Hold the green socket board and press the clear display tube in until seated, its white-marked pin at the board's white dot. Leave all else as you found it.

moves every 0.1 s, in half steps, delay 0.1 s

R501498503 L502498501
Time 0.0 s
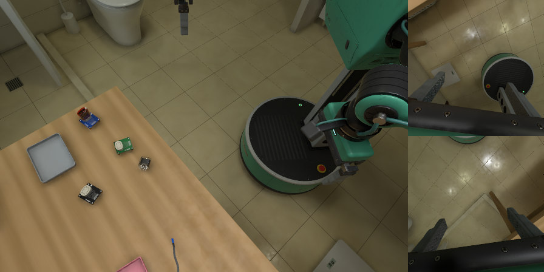C562 R490619408499600500509500400110e526577493 L570624304500600500491500600110e652553263

R501502503 L501502503
R503514503e499518497 L503514503e496518499
R504530501e499534497 L503528503e496534499
R501542503e499544497 L502542501e496544499
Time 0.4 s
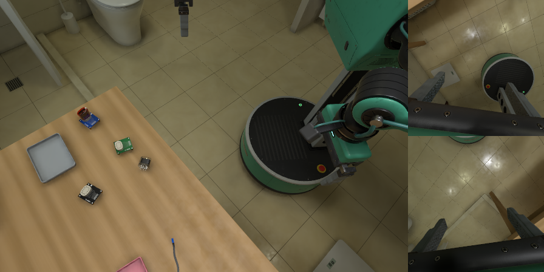C562 R490620408499600500509500400110e526579493 L570626304500600500491500600110e652554263

R501550503e499548497 L502550501e494546498
R501550503e498550499 L504550501e494548498
R501542503e499544497 L503542503e494546498
R501538503e499542497 L501538503e494544498
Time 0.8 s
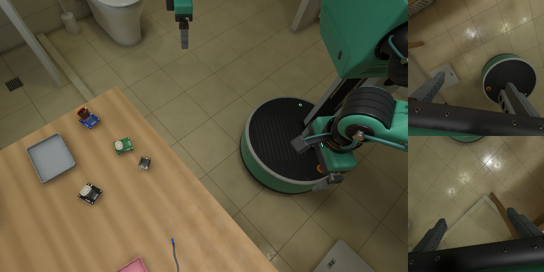C562 R489632408499600500509500400110e526589493 L570637304500600500491500600110e652564263

R504540501e499544497 L502540501e496544499
R504540501e499544497 L502538501e496544499
R501538503e499542497 L504538501e496544499
R501536503e499540497 L503536503e496540499
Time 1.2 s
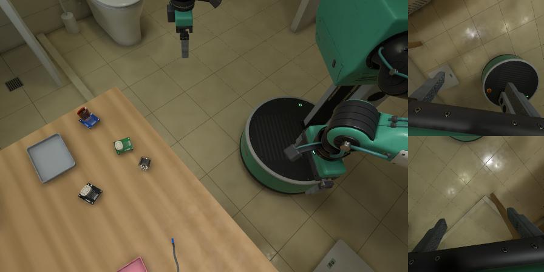C562 R490641408499600500509500400110e526598493 L570646304500600500491500600110e651573263

R501528503e500536496 L503528503e497538501
R501514503e501524496 L502514501e499528502
hold
R504498501
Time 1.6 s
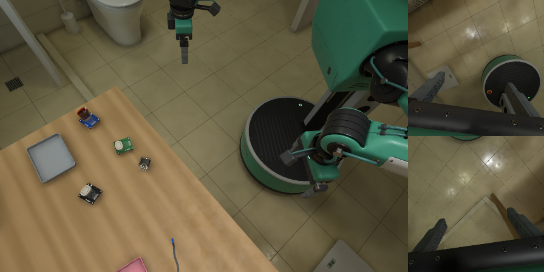C562 R489647408499600500509500400110e526605493 L570652304500600500491500600110e652580263

hold
L501500503
R501500503500500500460 L501500503500500500460
R501498498498502499460 L501498503500502504460
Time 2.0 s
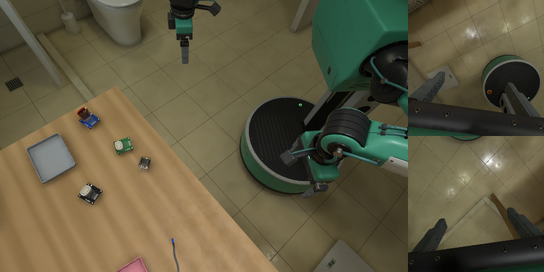C562 R490646408499600500509500400110e526605493 L570652304500600500491500600110e652580263

R499498491496506500460 L501496503501504509461
R495498479490514498478 L500496500503508516500
R490498469486520497500 L498496499506512525500
R487498461483526494500 L496494500507514532500
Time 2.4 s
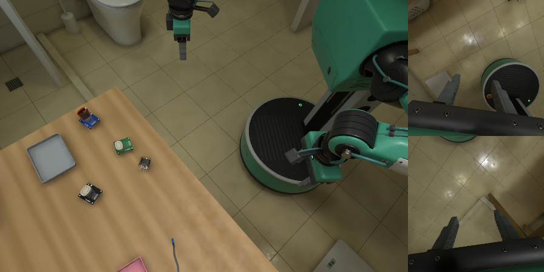C562 R489646405500600496504496400064e526605492 L569651304494600502494498600056e656581263

R488496457483528494500 L495492502508516535500
R486496457482530496500 L493492502509518533500
R486496457481530495500 L493492502509518533500
R484496456481530493500 L491492501509518533500
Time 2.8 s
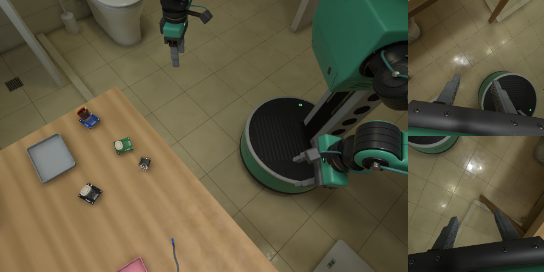C562 R486646396502599484483484403064e525608488 L568650304471595511508491599056e671583267

R484496458483530494500 L490490503507520532500
R485496458485530494500 L488490504507522532500
R487498461485530494500 L486490503507522532500
R490498471487524495500 L483490505507522532500
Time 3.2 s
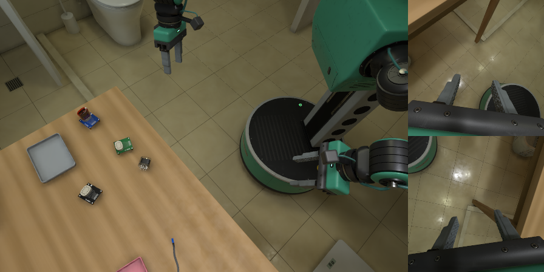C562 R482645385502595470458473413064e524611483 L565649304449582524527489596056e682588271

R492498480491516497500 L481492506508522531500
R497496490 L475490506508524531500
L470490506506524530500
R501498503499502502500 L466492507504526529500
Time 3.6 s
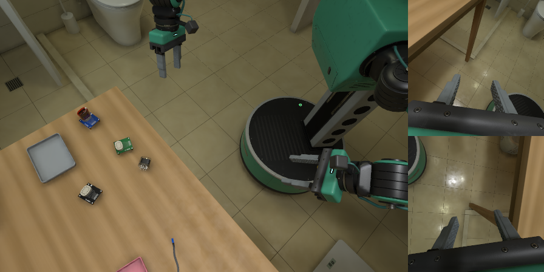C562 R480645381501593464449470419064e524612481 L560647305438569537544491590056e686598270

L460492511503528527500
R501498503500500500500 L447492510500530523500
L436494513496530522500
L422496514491532518500
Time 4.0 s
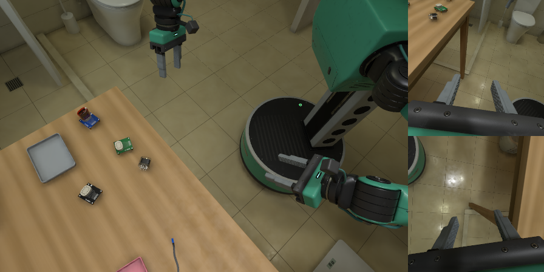C562 R480645381500593464449469420064e524612481 L551645306435555552562500578056e679610264

L409496516489532513500
L400500517483530506500
L396502517477528500500
L398504516474524495500
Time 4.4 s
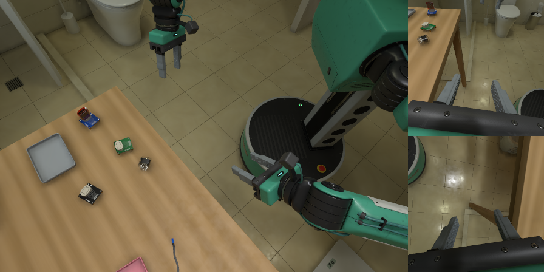C562 R480645381500593464449469420064e524612481 L529645310445555563580514558056e654617255

L403506513471520492500
L410504512467518490500
L415504511466518488500e361506519
L422504510464516487500e371496527
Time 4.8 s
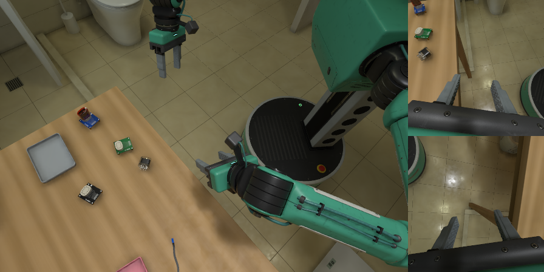C562 R480645381500593464449470420064e524612482 L510647312457569558589519543056e623623254

L429504508464514489500e381490533
L438504505464512489500e395486536
L442502502464512489500
L448502502464510489500
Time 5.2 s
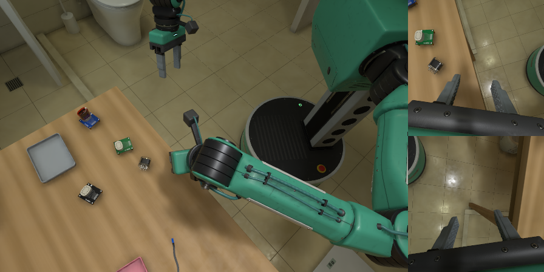C562 R480645381500593464449470420064e524612482 L493648313472588540595519525056e597621261

L452502502463510491500
L458500499461510490500
L460500498461510490500
L465500498462510493500
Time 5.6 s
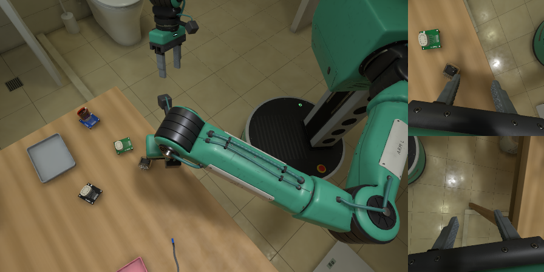C562 R480645381500593464449469420064e524612482 L482649313482597516598516512056e579616270

L467498496462510494500
L472496496462510494500
L475496497460510494500e452470549
L478496496460508494500
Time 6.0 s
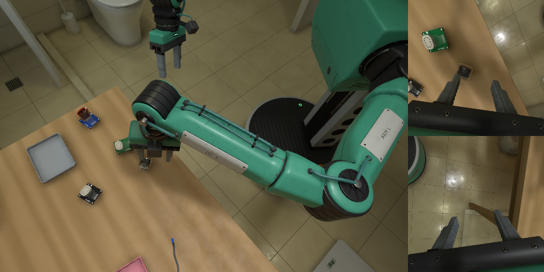C562 R480645381500593464449469420064e524612482 L475649312487599490599513500056e567611280

L478492496462506494500
L482492496461506496500
L484494496461508496500
L487492495461508496500
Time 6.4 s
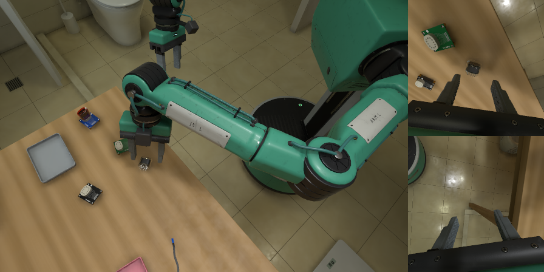C562 R480645381500593464449469420064e524612481 L470648311490592462599508492056e560606289

L489490496460506498500
L491490497460504498500
L494490498462504499500
L496490499470504500500
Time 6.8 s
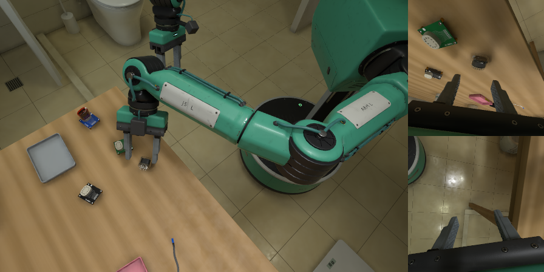C562 R480645381500593464449469420064e524612481 L467647310490578438599502486056e554604296

L499492497478502501500
L500494500487502500500
hold
L502496501
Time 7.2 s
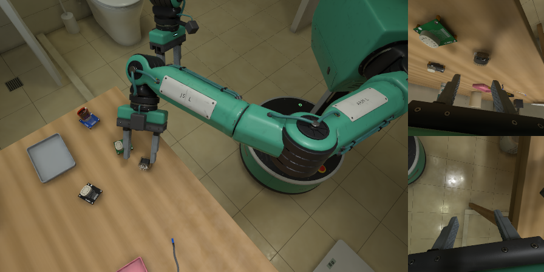C562 R480645381500593464449469420064e524612481 L466646309489569428599500484056e552603300

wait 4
R503496503 L503496503
hold
hold
L504498501
hold
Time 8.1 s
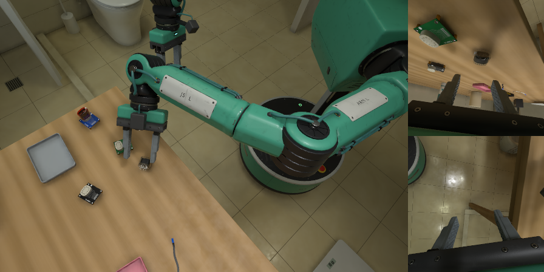C562 R480645381500593464449469420064e524612482 L466646309489569428599500484056e552602300

L504500501499500502497
L503506503499500502497
L505516504500502500495e497504503
L505530504
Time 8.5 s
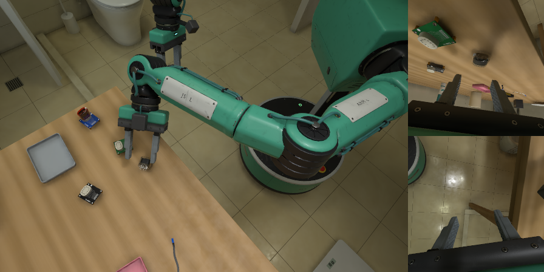C562 R480645381500593464449469420064e524612482 L467647309488568428599500484050e552603299

L507538505500502500497
L505538504
L503530503
R503498503 L501518503
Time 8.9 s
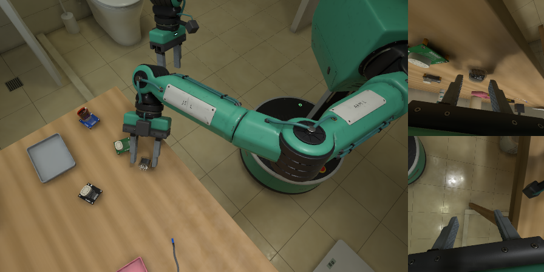C562 R480645381500593464449469420064e524612482 L467655310487569428598500483047e552606299

L501508503
L502502501
hold
hold
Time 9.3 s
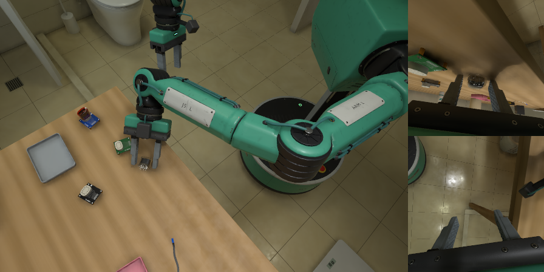C562 R480645382500593464449469420064e524612482 L467657310487569428598500483047e552607299

L503498503497502501460
L503498503497502501460
L502496501500500500466
L502496501
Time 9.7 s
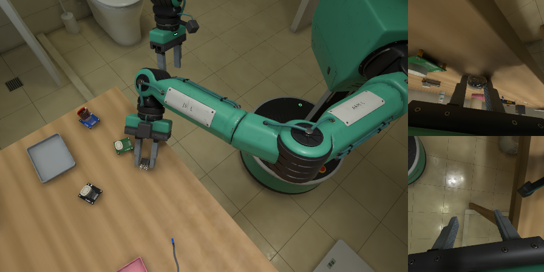C562 R480645382500593464449469420064e524612482 L467657310486568428598500482030e552607299

hold
R499498497498502499500 L501492503
R497498490496508499500 L501484503
R493498478491516497500 L503472499504500501500
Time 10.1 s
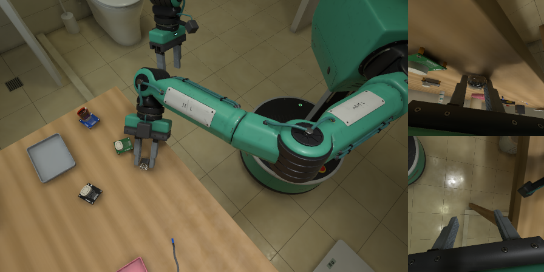C562 R480645381500593464448469421064e524612482 L467657310487568428598500482030e552607299

R488496468487524495500 L505460493508502501500
R485496460485530494500 L506458485517504500500
R484496458485532494500 L508464479527506501500
R483498460483532494500 L508474479534506500500
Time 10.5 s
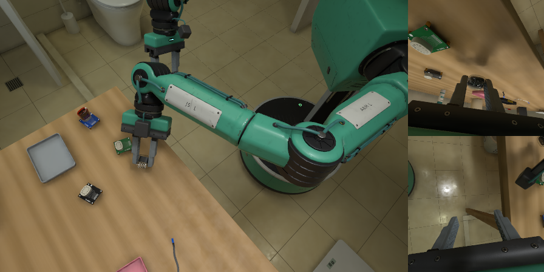C562 R477645375497590456435465433064e524613479 L468650308486573433598502481030e555604295

R483498460483534494500 L509480482537506499500e527496467
R482498461483534494500 L508486490537504499500
R484498462482534496500 L508490495539504497500
R483498464482534496500 L507496498540502496500
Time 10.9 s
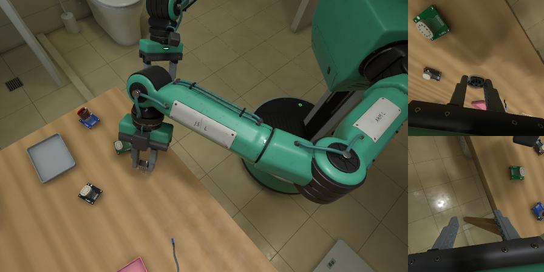C562 R473645365490584447419462455064e524615475 L469646304484588455597507478030e562603287

R483498464481532495500 L506498502538502495500
R482498463481532495500 L506500507536502494500
R483498464482532496500 L505502508536500494500
R485498465482532496500 L504502508537498492500
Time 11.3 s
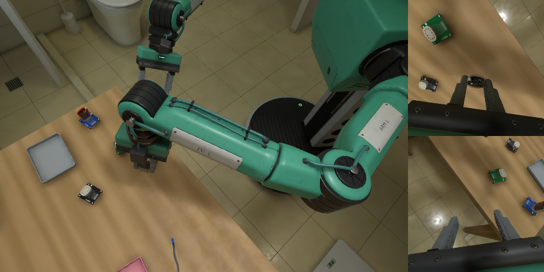C562 R469645357479577440409462482064e524617471 L470646304487598482597509478030e565607283

R485498467481532495500 L504502508537498492500
R483500466481534495500 L503500510537500492500
R482498468480534497500 L503500510538500490500
R485498467480532497500 L502498507536498490500e484512515
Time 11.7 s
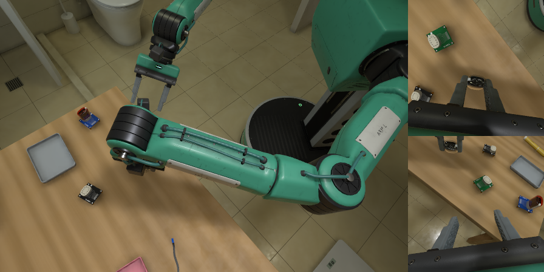C562 R464645348465569437407466513064e524618467 L470647306494599514598508481030e564611283

R484500468481532495500 L500498506536498490500
R484500468481532495500 L500496506536498490500
R485498467480532497500 L500496504536498488500
R484498468480532497500 L500494504536498490500
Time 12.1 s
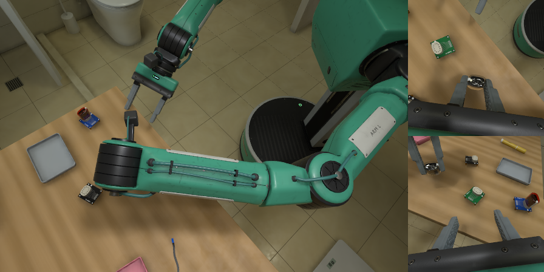C562 R461645341454562436411472536064e525619461 L470647306501593537599505484030e562614286

R485500471480532497500 L500492504533498491500
R485500471480534497500 L501494503529498491500
R483498470482534498500 L501494503520498492500
R484498468482534498500
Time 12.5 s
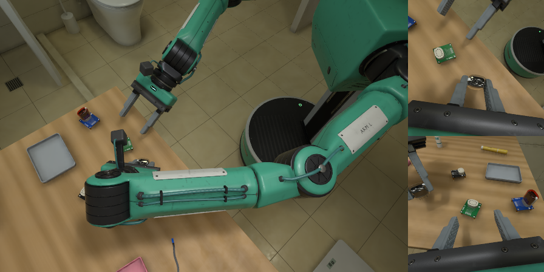C562 R457646334441554441422482560064e527621453 L469646306507581559599501487030e557616291

R486498469482534498500 L503496503503500499500
R487498472482532498500
R486500474482532498500
R489500479485528499500
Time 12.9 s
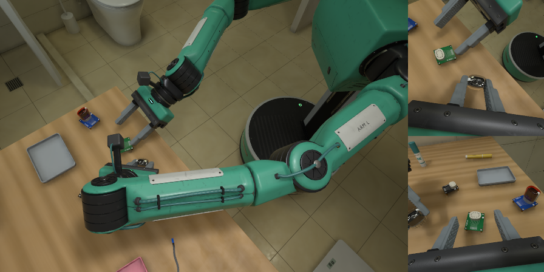C562 R453646326427548451441494581064e531623440 L469645306508578563599500487030e555616294

R495498485491518501500
R500496496496510500500
hold
hold
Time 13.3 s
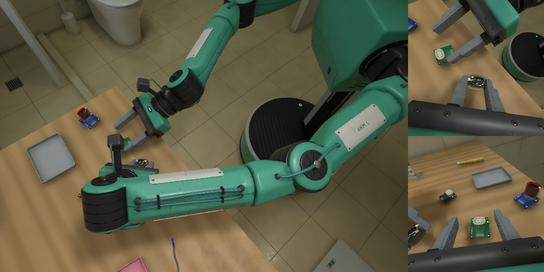C562 R451647323422546457452500588064e535624431 L469645306508578562599500487030e555616294

hold
R502498501
hold
hold
L505496504
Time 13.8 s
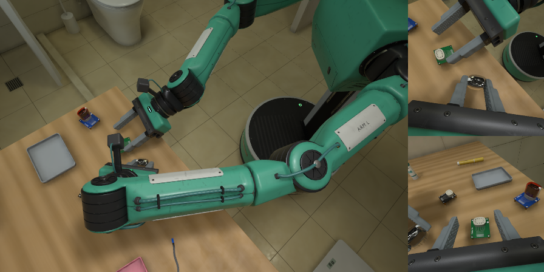C562 R451647323422546457452500587064e535624431 L469645306508578562599500487030e555616294

hold
hold
R503498503499500502497
R505504504499504502500
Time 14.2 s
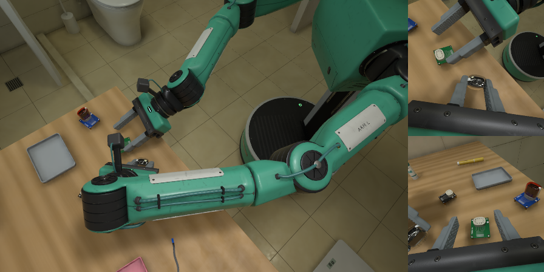C562 R451647323422546457452500587064e535624431 L469645307508578562599500487030e555616293

R504512506500508500494
R505524504498508499500e508502484
R504532506498508499500e507500486
R504530508500506500500e507506488
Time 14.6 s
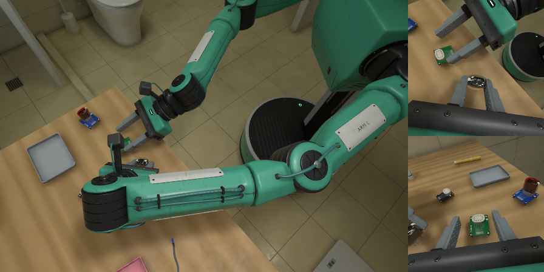C562 R451650323420545460455500589057e536624430 L469645306508578562599500487030e555616293

R502524505
R503516503
R503510503500500500497
R504502501500500500497
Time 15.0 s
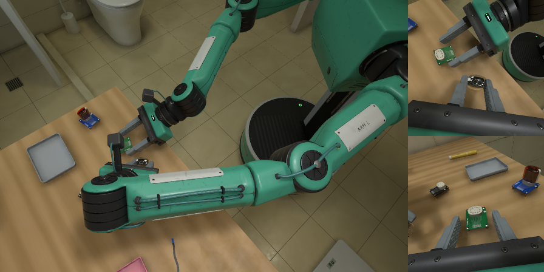C562 R451655324419545462458500591057e536625429 L469645307508578562599500487030e555616294

R503498503500500500497
hold
hold
hold
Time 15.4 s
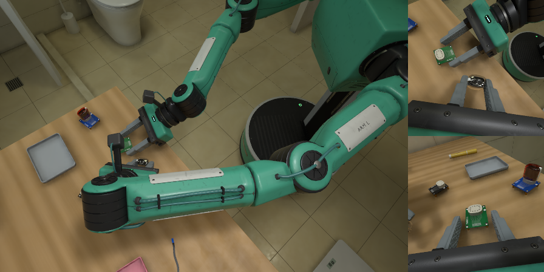C562 R452656324419545462458500591054e536626429 L469645307508578562599500487030e555616293

hold
R503498503500500500460
R503498503500500500460
R501498503500500500490
R501498503499500502490
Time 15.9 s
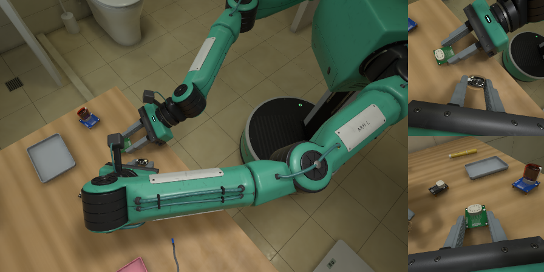C562 R452656324419545462458500591039e536626429 L469645306508578562599500487030e555616293

R504496501499500502490
R506494502500498500500
R508492501500490500500
R510490502498482499500
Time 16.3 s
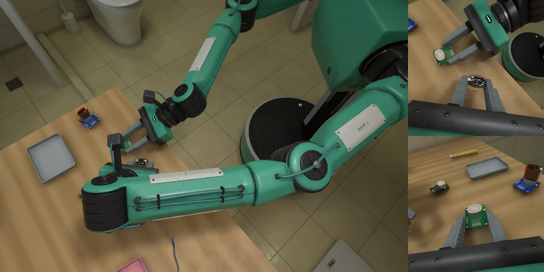C562 R452656324420545461456500590039e536626429 L469645306508578562599500487030e555616294

R513494500498474499500
R518496498500468500500
R520498497500464500500
R522498498500464500500
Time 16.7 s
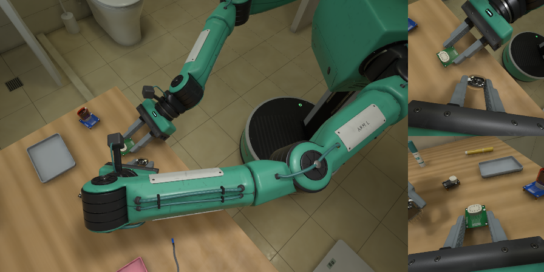C562 R454655323427545448442500581039e532626437 L469645307508578562599500487030e555616294

R522498498500464500500 L504498506
R522496498500464500500 L505498510
R523496500498462499500 L503498516503500499500
R523498502498462499500 L501500526504500500500
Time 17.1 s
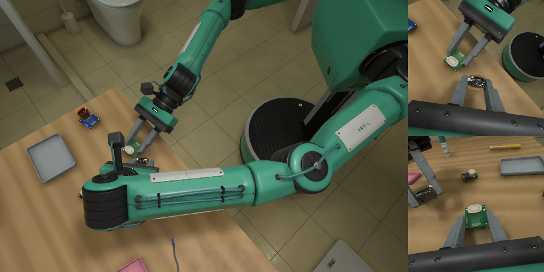C562 R459655322446545429420499560039e529626444 L469645307508578562599500487030e555617293

R523498500500464500500 L498502533504500500500
R523496500500464500500 L500502534504500500500
R526494499500464500500 L501500532505500498500
R525496501500464500500 L501500532507500498500
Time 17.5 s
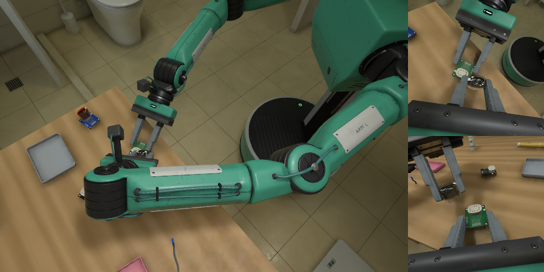C562 R463655322467546417407500537039e529629448 L468646314509575565599499487030e555619293

R523498500497466501500 L500502530
R518500502497472501500 L501506522e493502508
R514502503500482500500 L501506513502500501500e493500508
R509502503500492500500 L504504506
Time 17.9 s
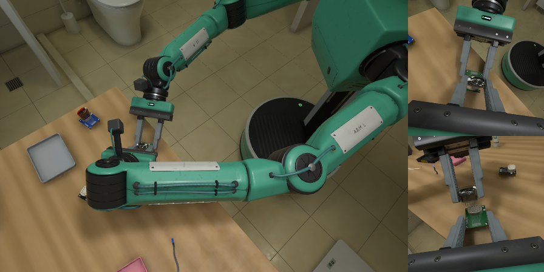C562 R466656321486545412401500516039e530636445 L467647319510573567599499487030e554620294

L503502503
hold
hold
hold
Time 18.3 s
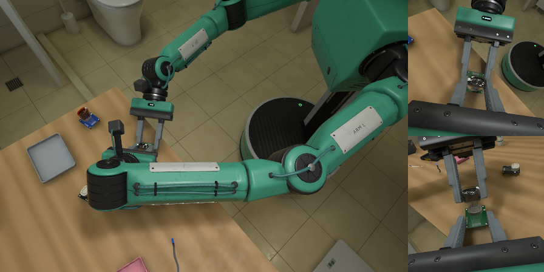C562 R467656321488545412401500514039e531637444 L467648319510573568599499487030e555621294

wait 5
L503502503
L503506503
L505508504
L505506504
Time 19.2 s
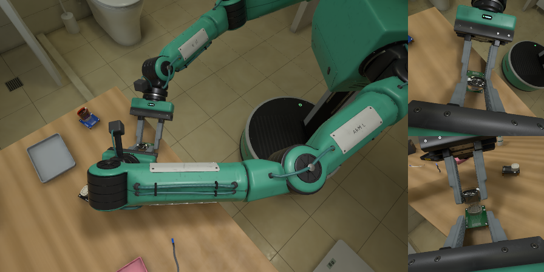C562 R467656321488545412401500514039e531637444 L467649319510573568599499487030e555621294

L503502503
hold
hold
hold
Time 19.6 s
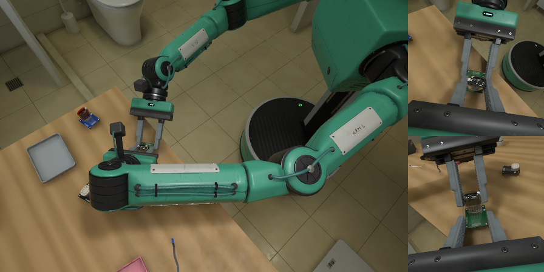C562 R467656321488545412401500514039e531637444 L467650319509573568599499487030e555622294

L503498503501500503500
L503500503
L503502503501500503500
L503504503
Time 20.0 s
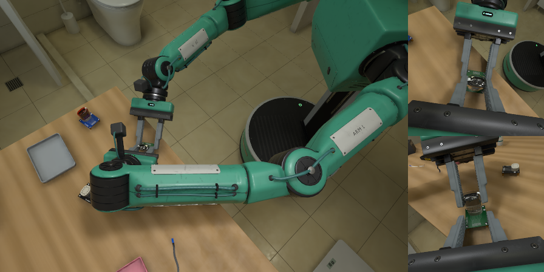C562 R467656321488545412401500514039e531637444 L467651319509573568599501487030e555622293

L503508503
L504510501
L504514501
L503516503
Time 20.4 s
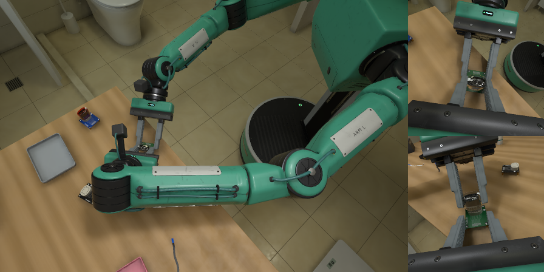C562 R467657322488546412401500514039e531637444 L467651319508572569599502487030e556623293

L503520503
L503524503
L503524503
hold
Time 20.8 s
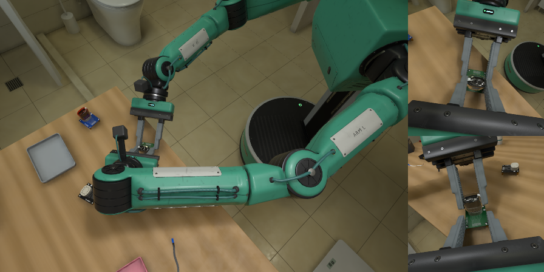C562 R467657322487546412401500514039e531637444 L467652319507571570599502487030e556624293

L504516501
L503510503
L503504503
L503496503
L503494503
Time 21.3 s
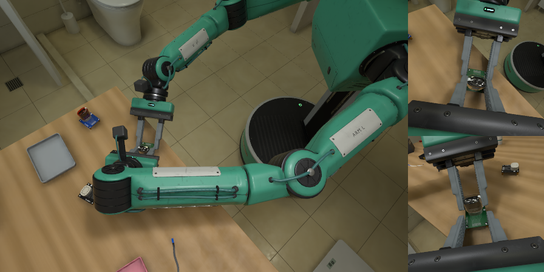C562 R467657322487546412401500515039e531637444 L467653319508572569599501487030e555624293

L505492504
L505496504
L505500504
hold
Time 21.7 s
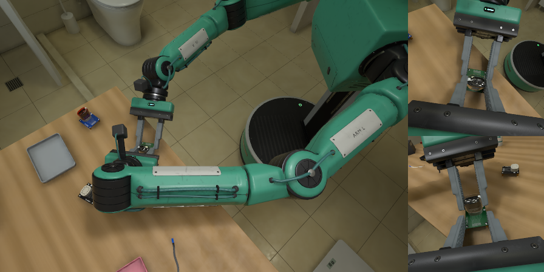C562 R467656321487545412401500514039e531637445 L467652319508573568599501487030e556624292

hold
hold
R504496501500498500521 L505498504500502500522
hold
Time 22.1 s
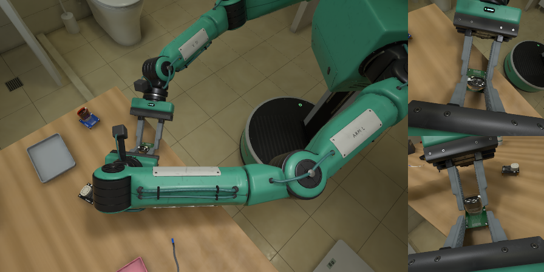C562 R467656321487545412401500514039e531637445 L467653319508572569599501487030e556624292

hold
hold
R504496506 L502496501
R504492508 L503490499
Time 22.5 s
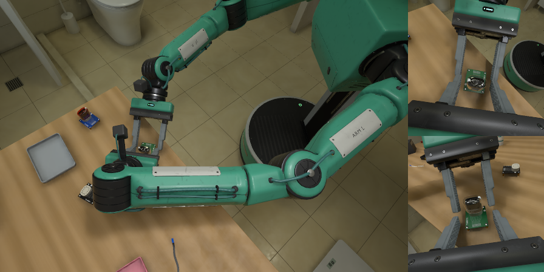C562 R467656321488545412401500513060e531637444 L468653319508572569599501487052e556624293

R504488512 L501480496
R506478517 L502464490
R506468524 L501450485
R506458530 L501438481
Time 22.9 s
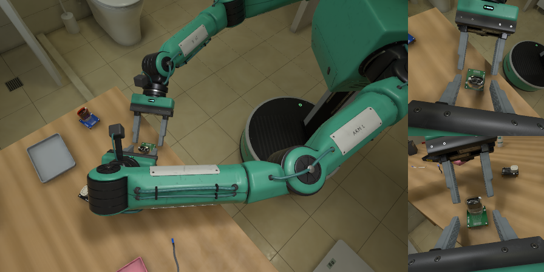C562 R468653324488545412401500513060e530636447 L467648317508572569599501487052e555622294

R507452534 L502434477
R508448537 L502444482
R508450537 L502460488
R507460528 L503480497
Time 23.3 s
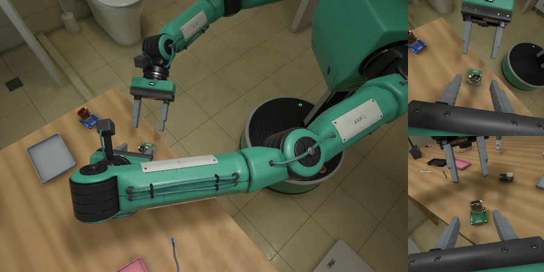C562 R468645330488545412401500514060e527632456 L466636313508572569599501487052e551613299

R506474519
R505486510
hold
hold
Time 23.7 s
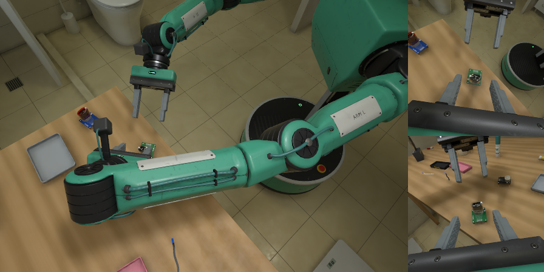C562 R469639334488545412401500514060e525629461 L466634312508572569599501487052e549610303

hold
hold
L509498505
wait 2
L506498507
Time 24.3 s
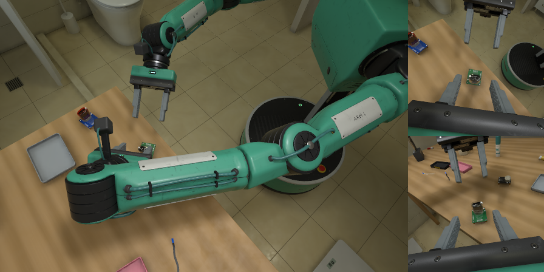C562 R469639334488545412401500513060e525629461 L466634312508572568599501487052e550611301

hold
hold
hold
hold
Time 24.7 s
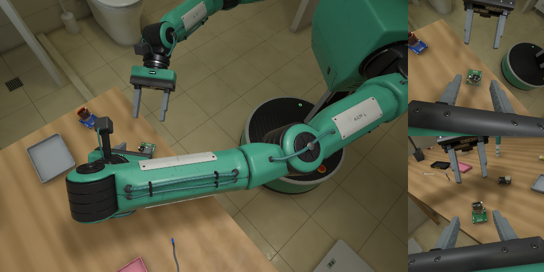C562 R469639334488545412401500513060e525629461 L466634312508572568599501487052e550611301

hold
hold
hold
hold
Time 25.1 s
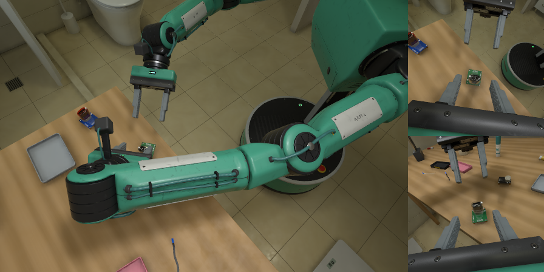C562 R469639334488545412401500513060e525629461 L466634312508572568599501487052e550611301

hold
hold
hold
hold
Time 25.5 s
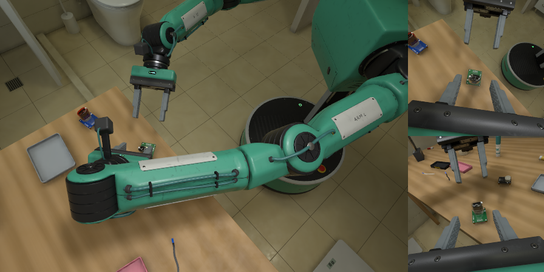C562 R469639334488545412401500513060e525629461 L466634312508572568599501487052e550611301

done
